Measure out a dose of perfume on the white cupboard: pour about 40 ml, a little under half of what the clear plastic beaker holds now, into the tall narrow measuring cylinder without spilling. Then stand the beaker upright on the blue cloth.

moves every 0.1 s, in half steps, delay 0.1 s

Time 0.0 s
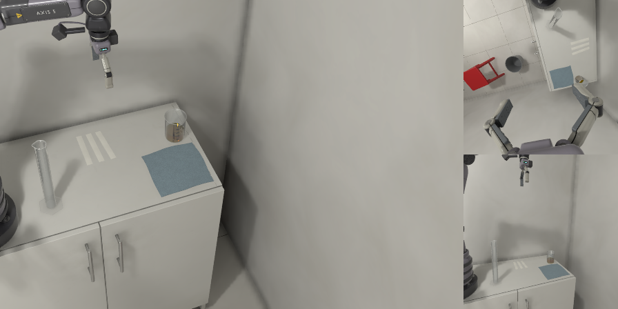C547 R447741526500600500458500591092

hold
R500504506501496499500
R500512514500492497500
R502524527500484494500
R505536541501474490500
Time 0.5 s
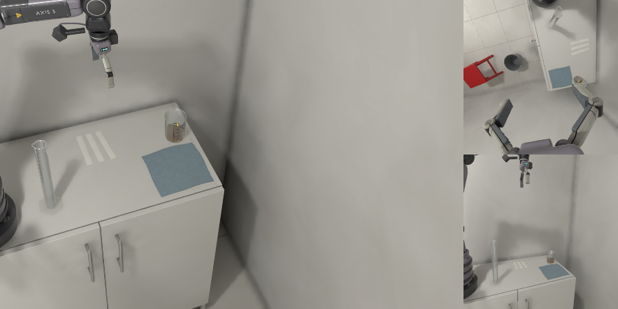C547 R447742527501600500456500590092

R505548555501466487500
R507556565501460484500
R508560569500456483500
R508562572498454482500
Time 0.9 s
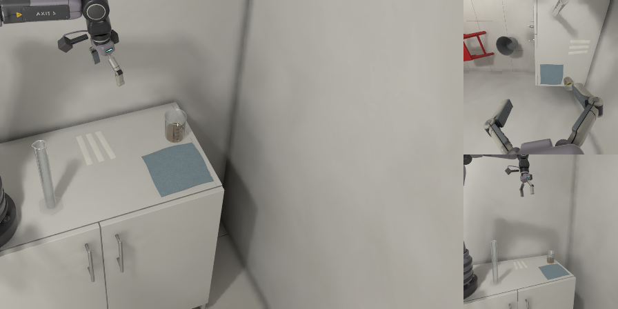C547 R449754541512599503432506573092

R508562572497454480500
R508562569495454479500
R510562568494456480500
R510562568491456480500
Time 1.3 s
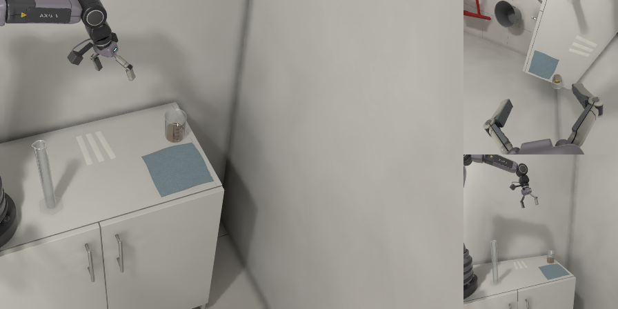C547 R451768556525597506413520545092

R510560568490456479500
R511562566490456479500
R511562563487456479500
R511562563487456479500
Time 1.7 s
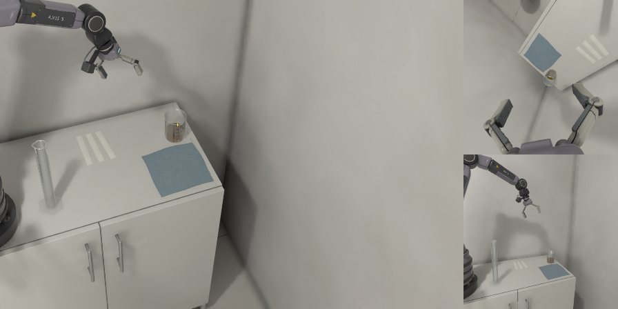C547 R453782571537592508408536512092

R511562561485456478500
R511562558483458478500
R511560555483460478500
R511558552481462479500
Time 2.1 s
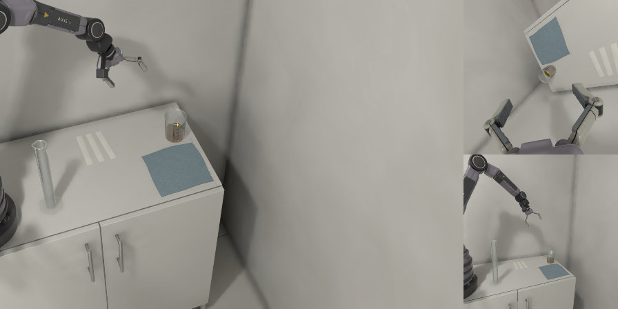C547 R456796584550586511417551477092

R511556546481464479500
R511554541483466480500
R511552538481468482500
R511552538480468481500
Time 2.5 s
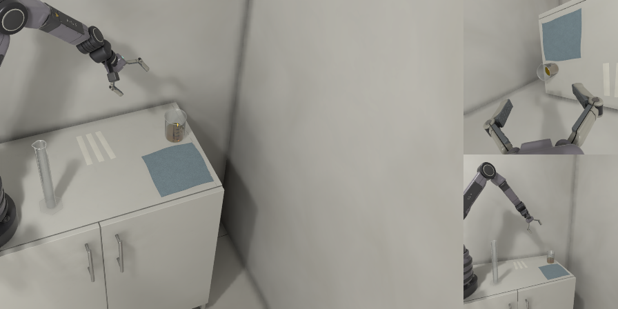C547 R459808594559580514435557450092

R512554537478468479500
R512556534477468478500
R515558531473468476500
R516560532471468475500
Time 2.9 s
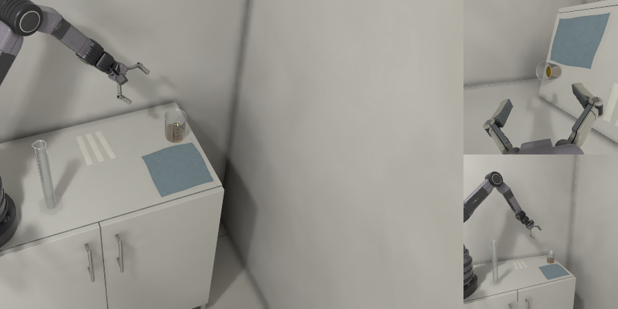C547 R461820602568572516459555427092

R516562529470468474500
R516566527468466472500
R517564522468468472500
R519564518467470474500
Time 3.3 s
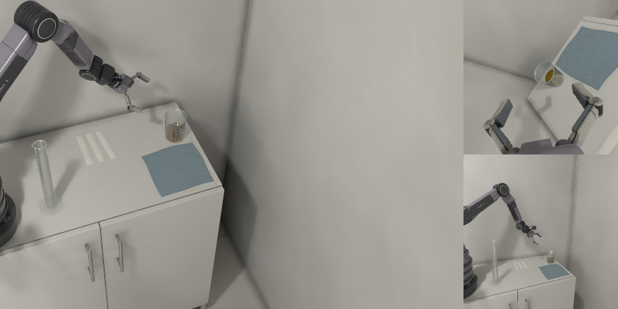C547 R465834609577561518489540409092

R519566512464472474500
R520568508464474471500
R518564504467476474500
R516554501473480479500
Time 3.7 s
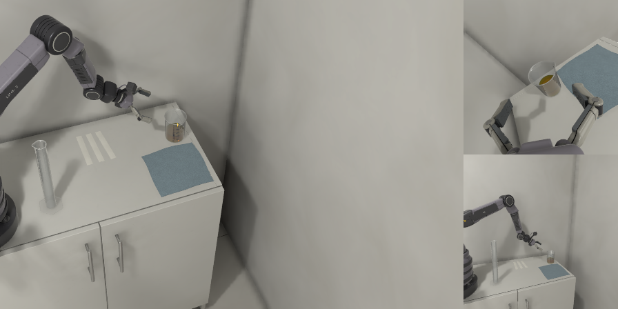C547 R469847611584550519512517402092

R513546498480488486500
R510538496490494493500
R507524496
hold
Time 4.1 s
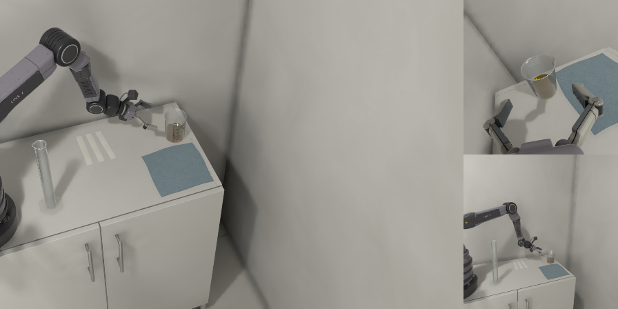C547 R472857611588544520522500403092

hold
R501500501
R504506501
R510512501
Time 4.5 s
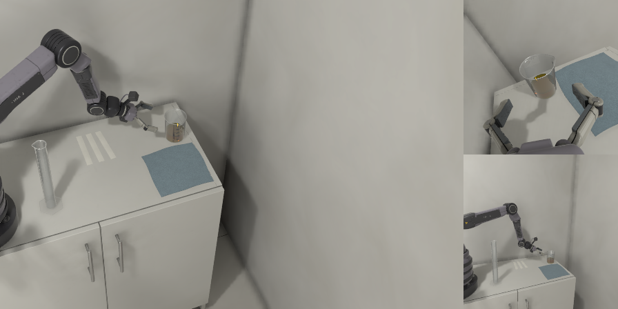C547 R472859611588544520523500403092

R521522501
R533530504
R541534506
R547532509
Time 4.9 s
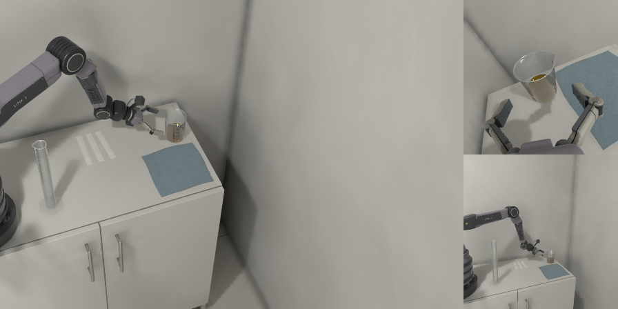C547 R478864612588544520522500403092

R545526511
R541520509
R531512508
R523506505
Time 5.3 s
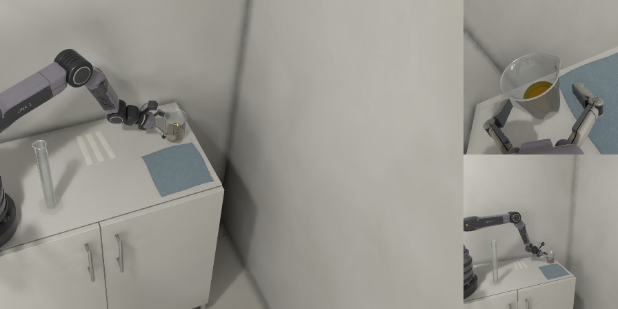C547 R487869614588544520523500403092

R514502503
R510502501
hold
hold
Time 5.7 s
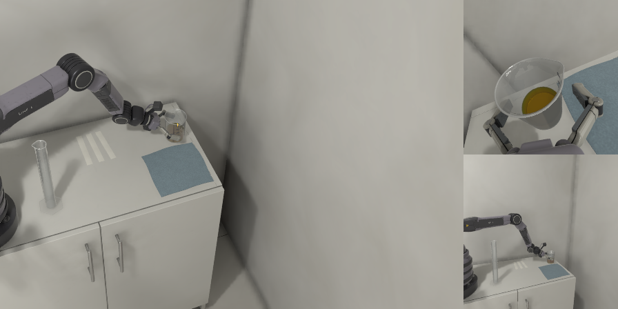C547 R490870614588544520522500403092

R499498501500500500471
hold
hold
hold
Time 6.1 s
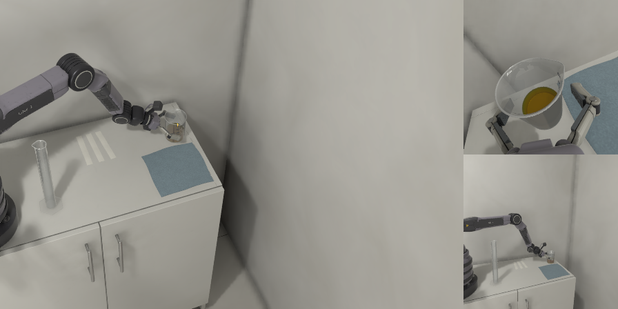C547 R490870614588544520522500403086

hold
hold
hold
hold
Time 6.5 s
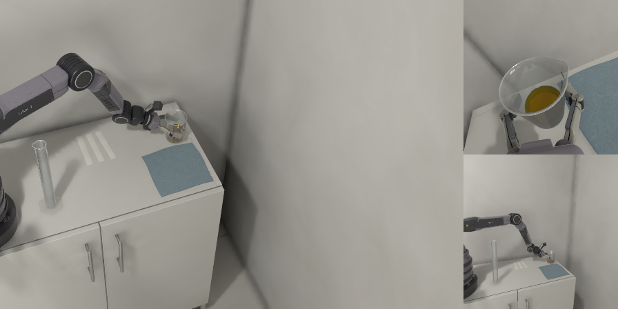C547 R490870614588544520522500403066

R500500500500500500496
R500494500
R500486500
R501472501
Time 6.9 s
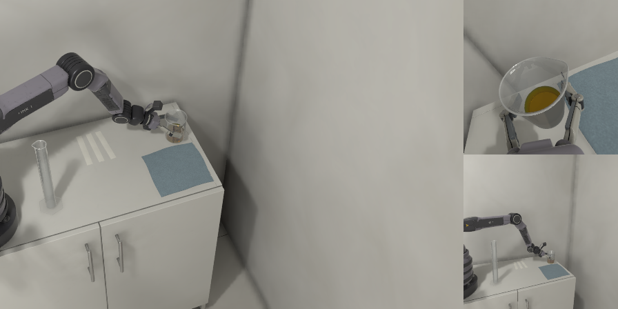C547 R490869614588544520522500403066

R500464500
R500458500
R500460500
R500468500
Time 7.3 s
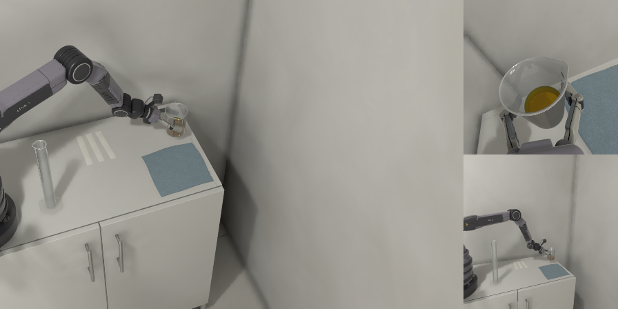C547 R490862614588544520522500403066

R500480500
R500490500
hold
hold
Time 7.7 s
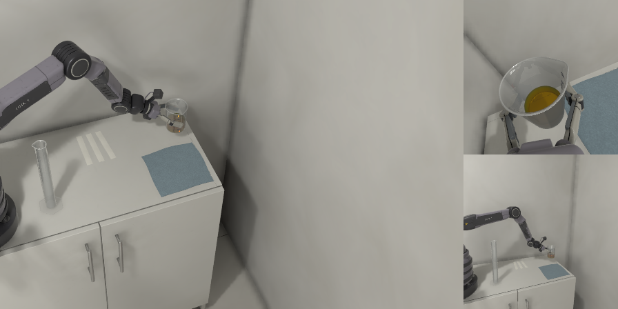C547 R490857614588544520522500403066

hold
R499490499
R497478494
R488466483500504500500
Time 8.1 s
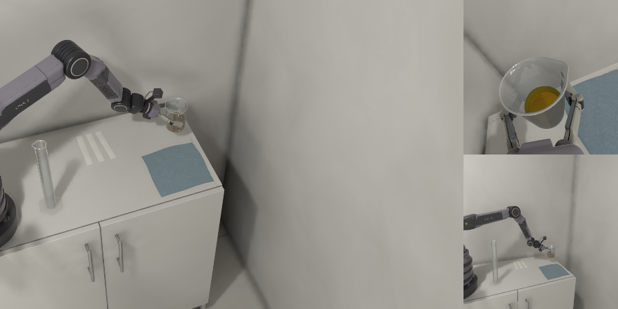C547 R490856614588544520522500403066

R480458472500510500500
R470454462504518501500
R464454454507526504500
R462458453510530504500
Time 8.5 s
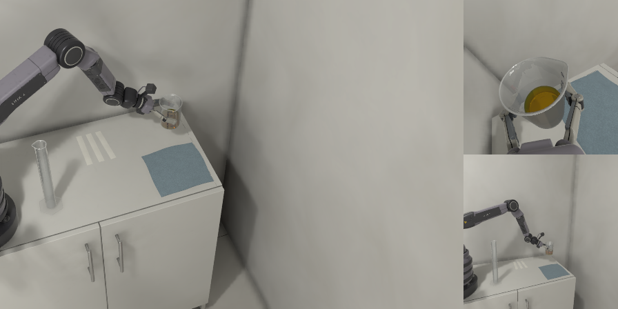C547 R485847607589544512513502401066

R464462454513532504500
R465466455516534504500
R465470455517534503500
R467472457516532501500
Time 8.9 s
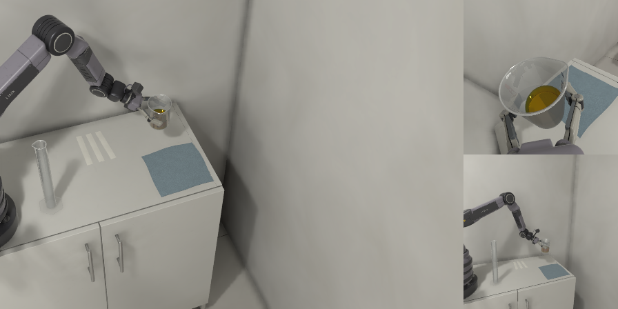C547 R477839597588547496488513402066

R467472457514534500500
R468474458514536500500
R468476458514534500500
R470476460514534497500
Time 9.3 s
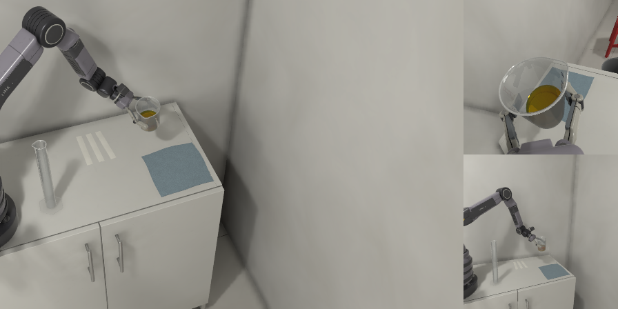C547 R469833587585548479464524410066

R468478461514534497500
R468478461514534497500
R470480460513534496500
R471482461511536494500
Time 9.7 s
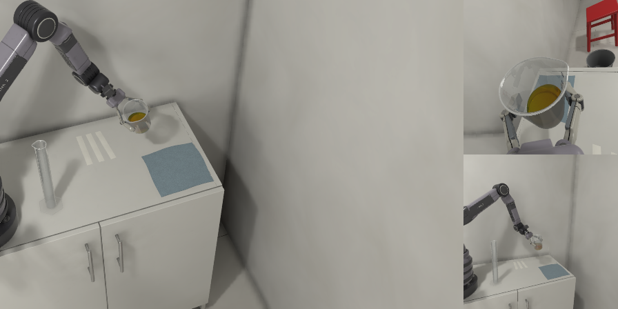C547 R463829580580549465446533423066

R470480462511536494500
R470480462511534494500
R470482462511534491500
R470482462510536490500
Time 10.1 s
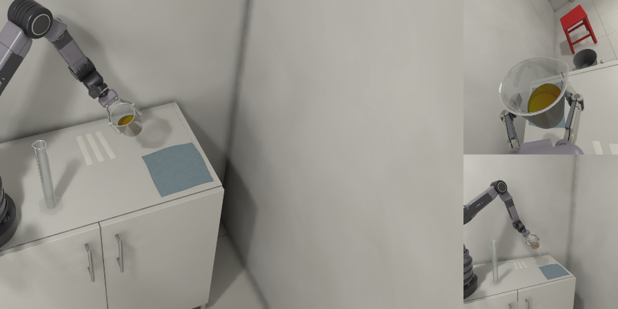C547 R455824570569550448428543446066

R470482465508536491500
R470482465508534491500
R470482462510534490500
R470484462507536490500
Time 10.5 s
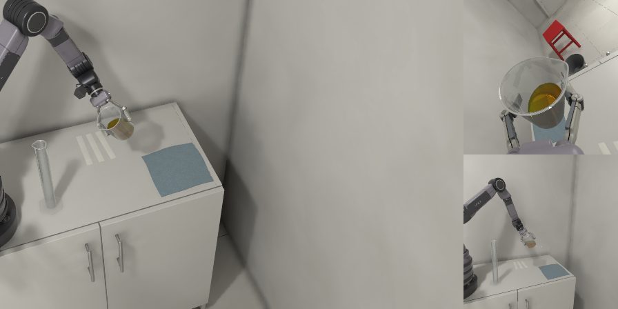C547 R448820562557550435420552470066

R470484462507536490500
R468484464505536489500
R468484464504536487500
R468484464504534487500
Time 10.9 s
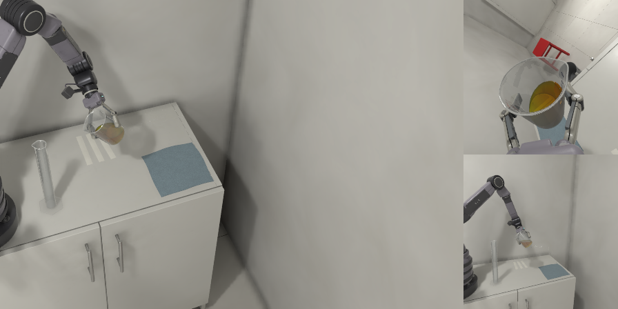C547 R441817554542549424420560494066

R467484462504534487500
R464484462503536489500
R464482462503534489500
R461482460501534487500
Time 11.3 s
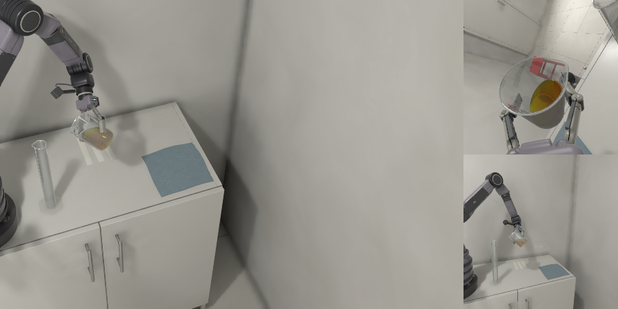C547 R434814546525548416427567516066

R458482460500530486500
R458480463500522489500
R461480465500514492500
R470486474
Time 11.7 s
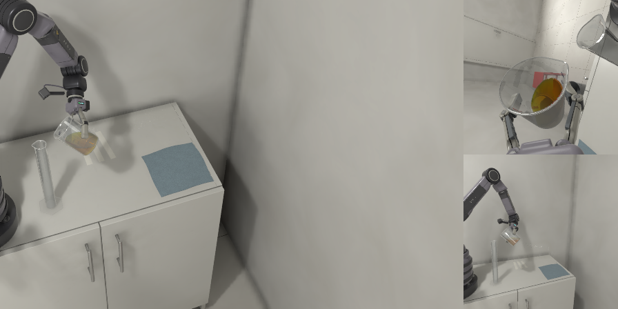C547 R425809537513547413438573530066

R480490483500502497500
R490494493
hold
R500500500
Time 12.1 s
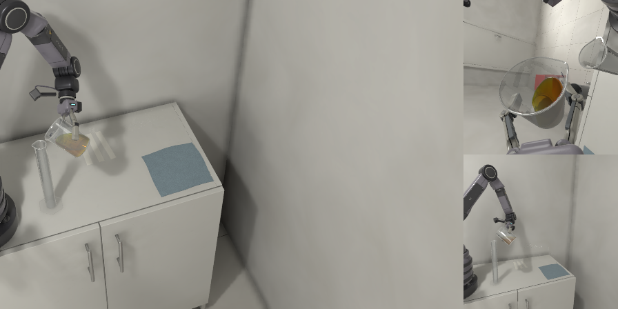C547 R421808534512547412440574531066

hold
hold
hold
hold
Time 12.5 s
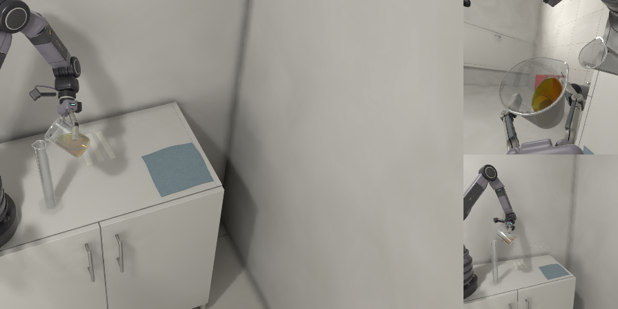C547 R421808534512547412440574531066

hold
hold
hold
R497502500500500497500
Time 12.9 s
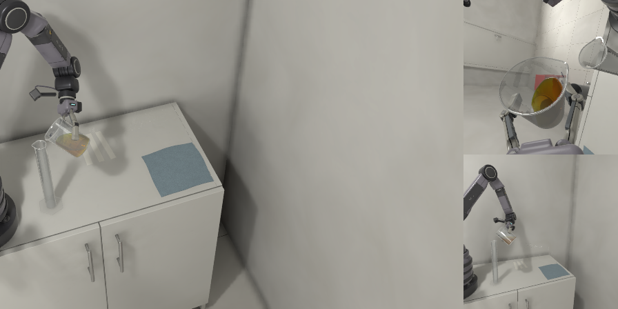C547 R421808534512547412440574531066

R496504499500500494500
R493506499500500492500
R490510499498502490500
R490510499500502489500
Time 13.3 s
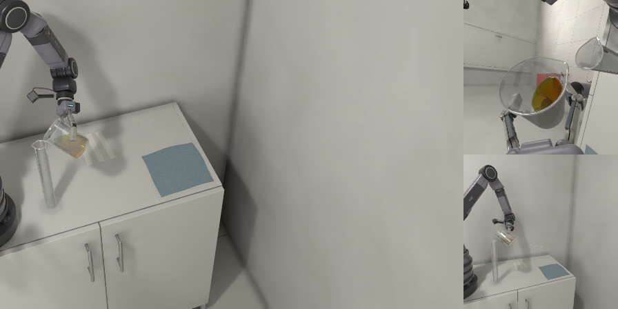C547 R420809534514546412443576531066

R492510500500500489500
R492508500500500489500
R494504500500500489500
R497500500500500486500
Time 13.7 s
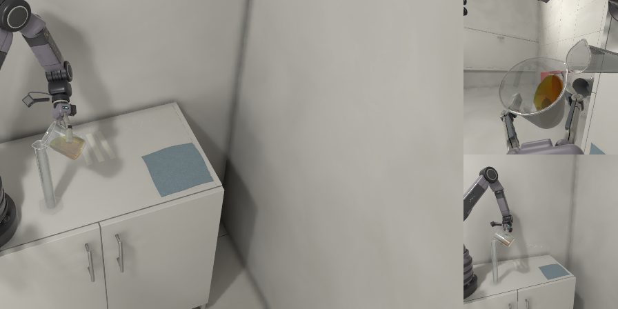C547 R418811534518544412451582531066

R497498500500500483500
R497494500498500482500
R497494500498500482500
R497494500500500486500
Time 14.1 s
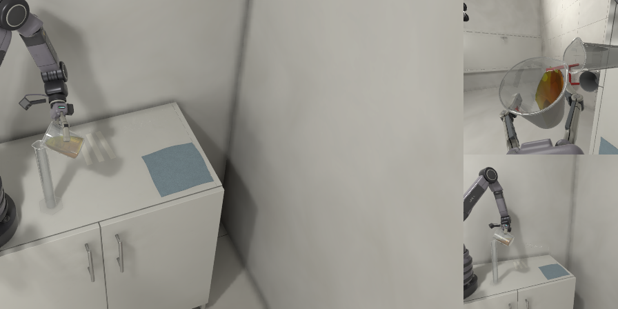C547 R417811534523541412460587530066

R497496500500500492500
R499496499498500493500
hold
R499498501499500496500
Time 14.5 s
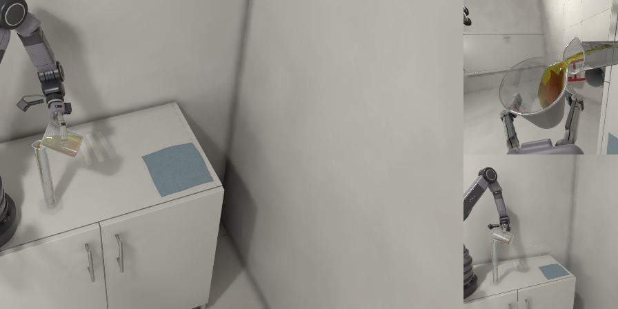C547 R417809533526538411468590530066

R499498501500500494500
R500498500
R500498500500500497500
R500496500500500494500
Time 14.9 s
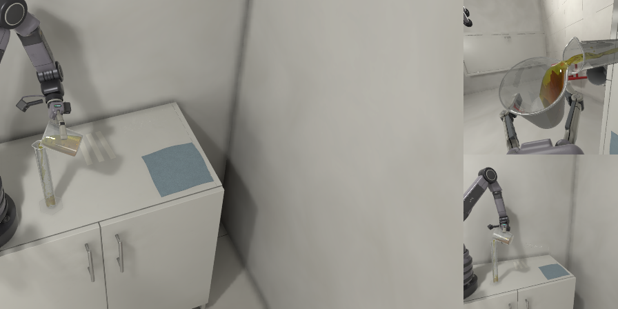C547 R417809534527537411471591529066

hold
R497498500500500497500
hold
R500498500500500497500
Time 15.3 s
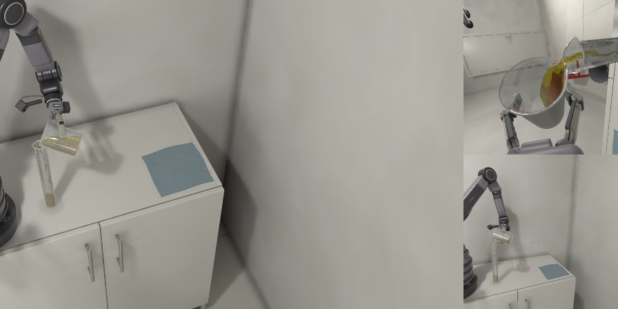C547 R416809534529536411474592529066

R500498500
R500498500500500497500
hold
hold
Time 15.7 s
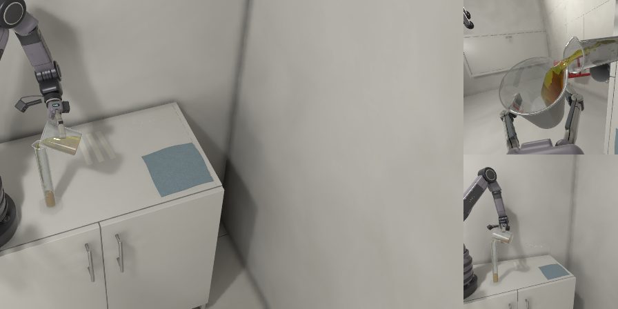C547 R416808534529536411475592529066

hold
R499500501499500499500
hold
R500502500500500503500
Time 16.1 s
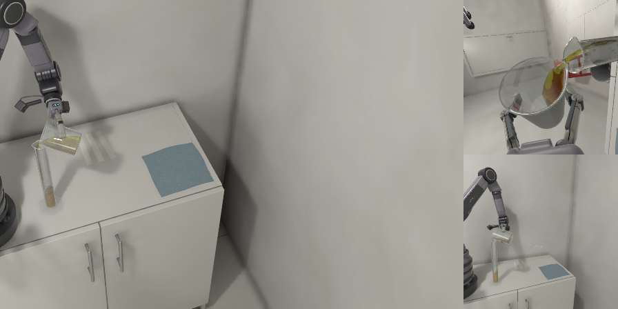C547 R416808534529535411476593529066

R501504499502500507500
R504506499502500516500
R506510500500500523500
R504510501503500528500
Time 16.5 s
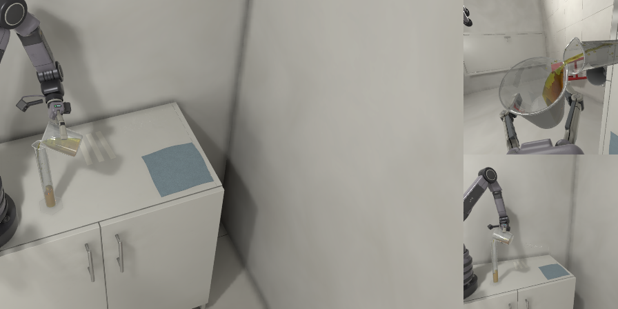C547 R417809533526538411468590529066

R506510500503500531500
R504506499502500530500
R503504500500500523500
R501502501502500516500
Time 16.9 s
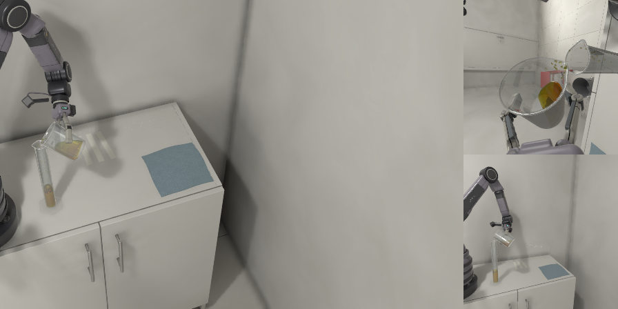C547 R418811533517545412449580531065

R500500500502500510500
R500500500
hold
hold
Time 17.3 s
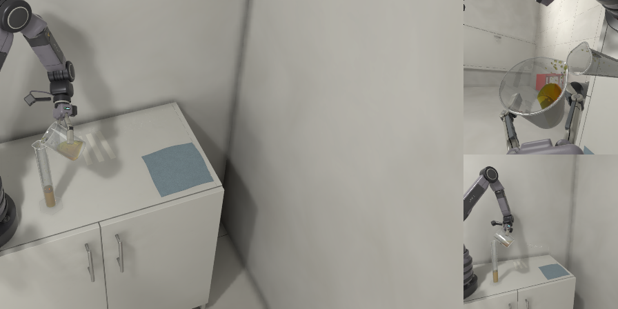C547 R418812534514546413444577532065

hold
hold
R509504503499500504500
R517508508499500510500
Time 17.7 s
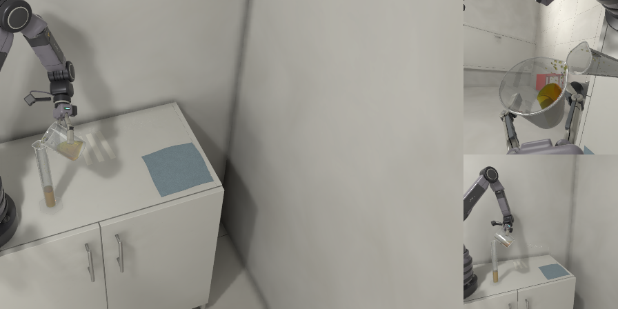C547 R418812534514546413444577532065

R530514515500498517500
R541522520502494521500
R551530525502488527500
R554534527501484531500
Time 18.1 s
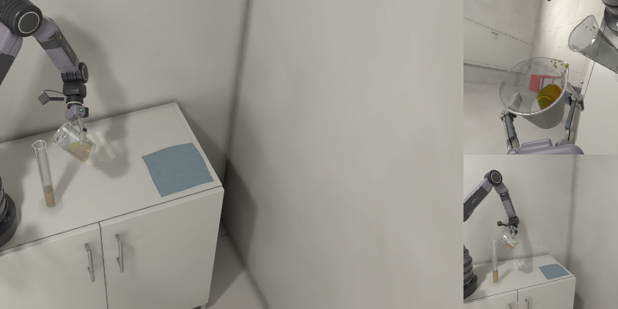C547 R426816537510548413433568530065

R556536529499480530500
R551538530498478528500
R547536529499476527500
R546534527498474526500
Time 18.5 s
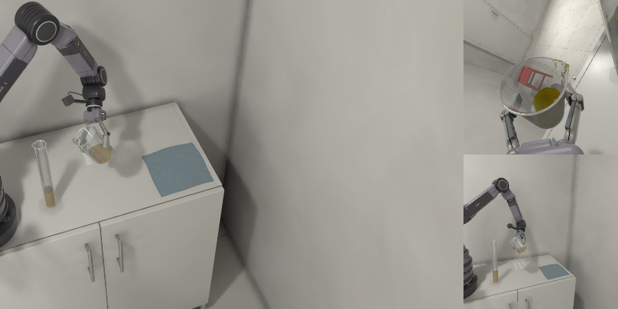C547 R437824544511550414416550518065

R546536527496470524500
R543534528493470521500
R540532528492470520500
R540532528493470519500
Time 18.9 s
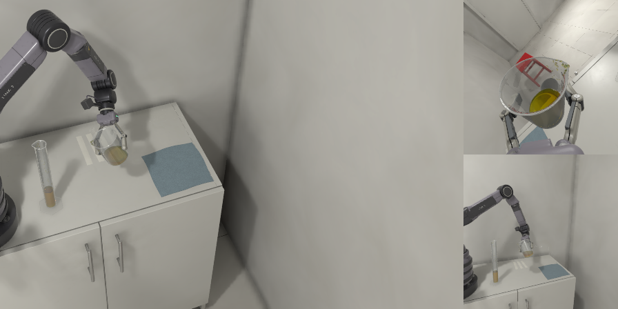C547 R447831550521549415406534497065

R540532528493468519500
R540532528492466517500
R539530526492466514500
R539528526490466513500
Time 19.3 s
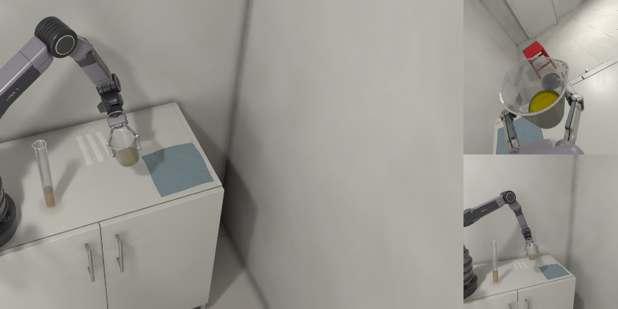C547 R456838556535548419406520472065

R540528528490466513500
R540528528492466511500
R542528529490466510500
R542528529490464507500
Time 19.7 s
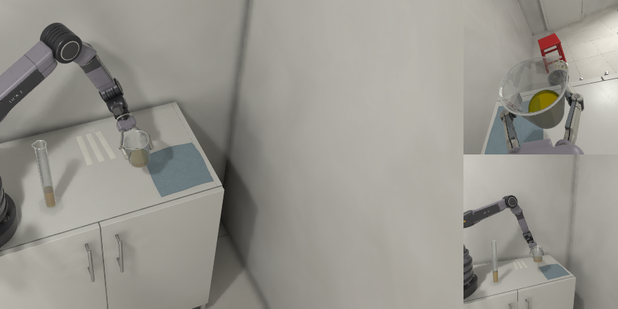C547 R465844562550546427415509448065

R544528532492464506500
R549528533492464506500
R557530539494464503500
R564534543499468501500
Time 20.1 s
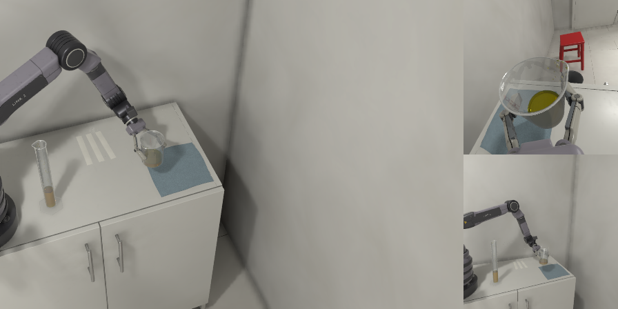C547 R474850568564544437430502429065

R570544545499480501500
R571552544500490500500
R554552530
R534550519500498500500
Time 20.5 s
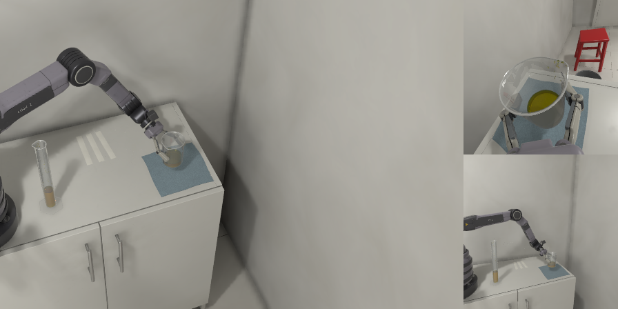C547 R491861578573544448442500418066

R516542510
R506530503
R503518500
R500510500
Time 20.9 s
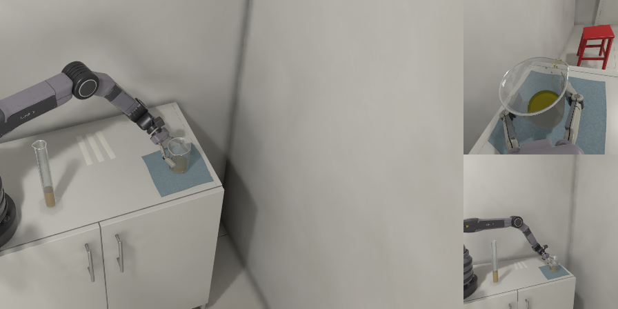C547 R494869580574544449443500418066

R500504500
hold
hold
R500500500500500500527
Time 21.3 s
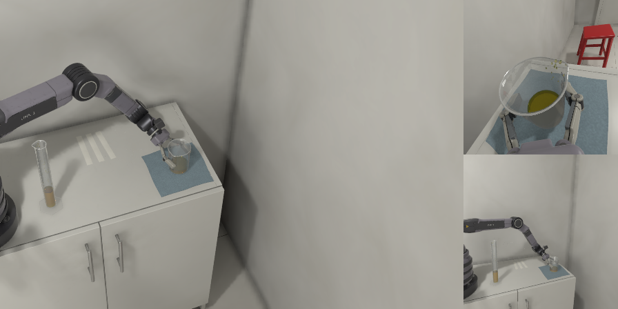C547 R494870580574544449443500418066

hold
hold
hold
hold
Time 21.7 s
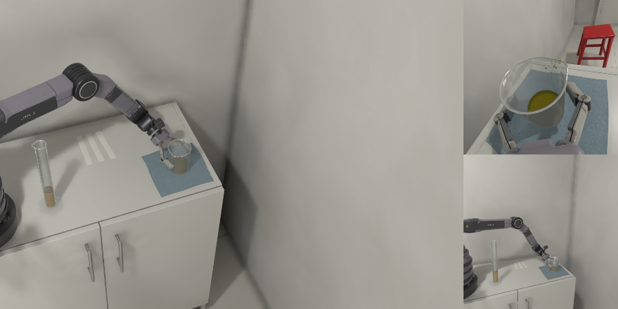C547 R494870580574544449443500418081

hold
hold
R494496503
R487488507
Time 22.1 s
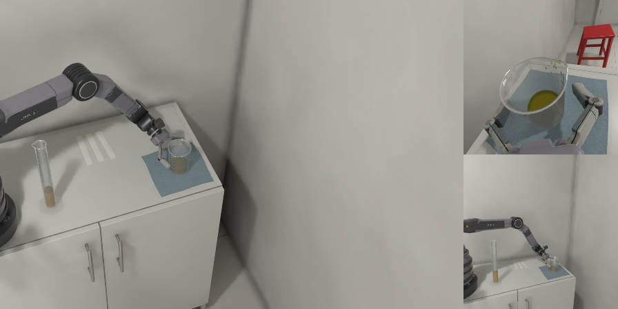C547 R494870580574544449443500418092

R480478514
R472470520
R465456525
R462442528
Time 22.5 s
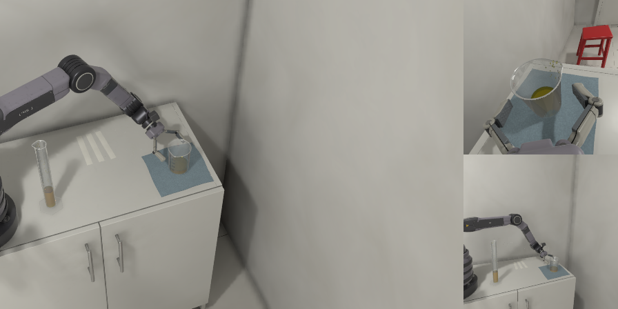C547 R489864583574544449443500418092

R464434526
R468434522
R473442519
R480452514
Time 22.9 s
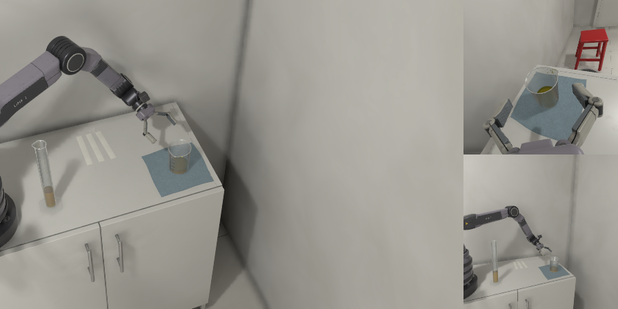C547 R481850589574544449443500418092

R487466507
R493478504
hold
hold
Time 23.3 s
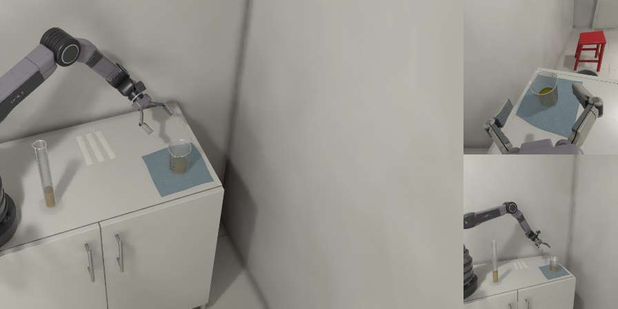C547 R479843591574544449443500418092

R500500500
hold
hold
hold
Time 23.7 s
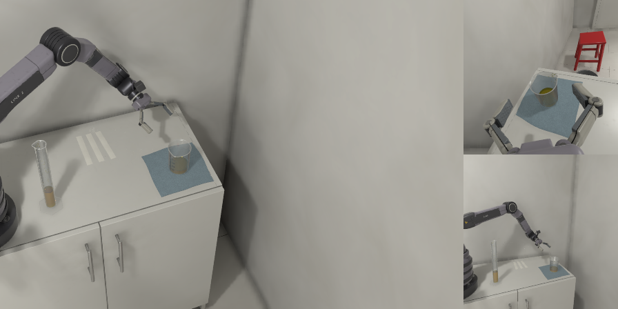C547 R479843591574544449443500418092

hold
hold
hold
hold
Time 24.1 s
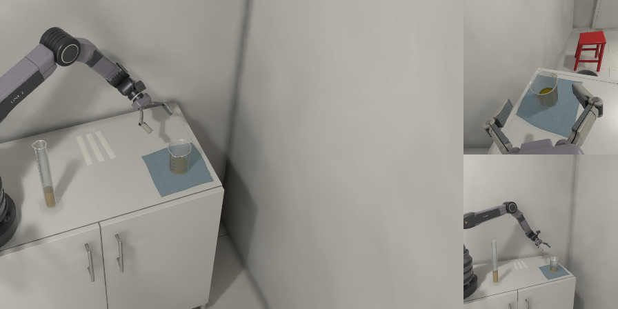C547 R479843591574544449443500418092

hold
hold
hold
hold
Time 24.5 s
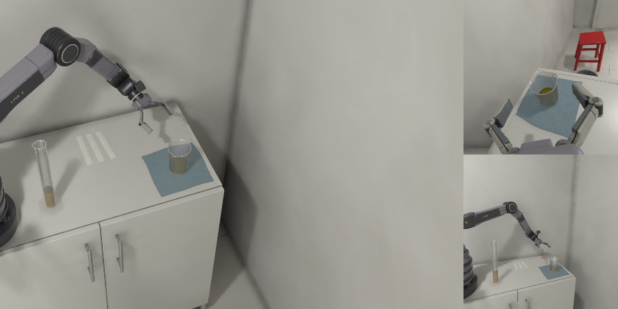C547 R479843591574544449443500418092

hold
hold
hold
hold
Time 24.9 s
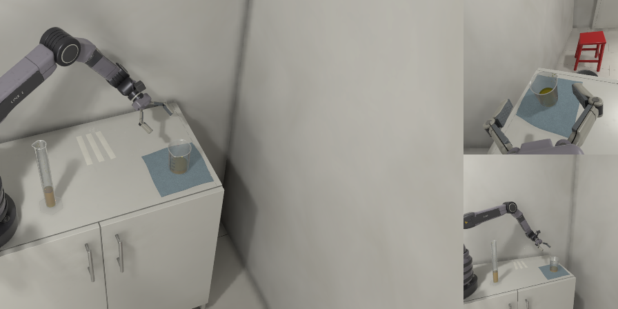C547 R479843591574544449443500418092

done
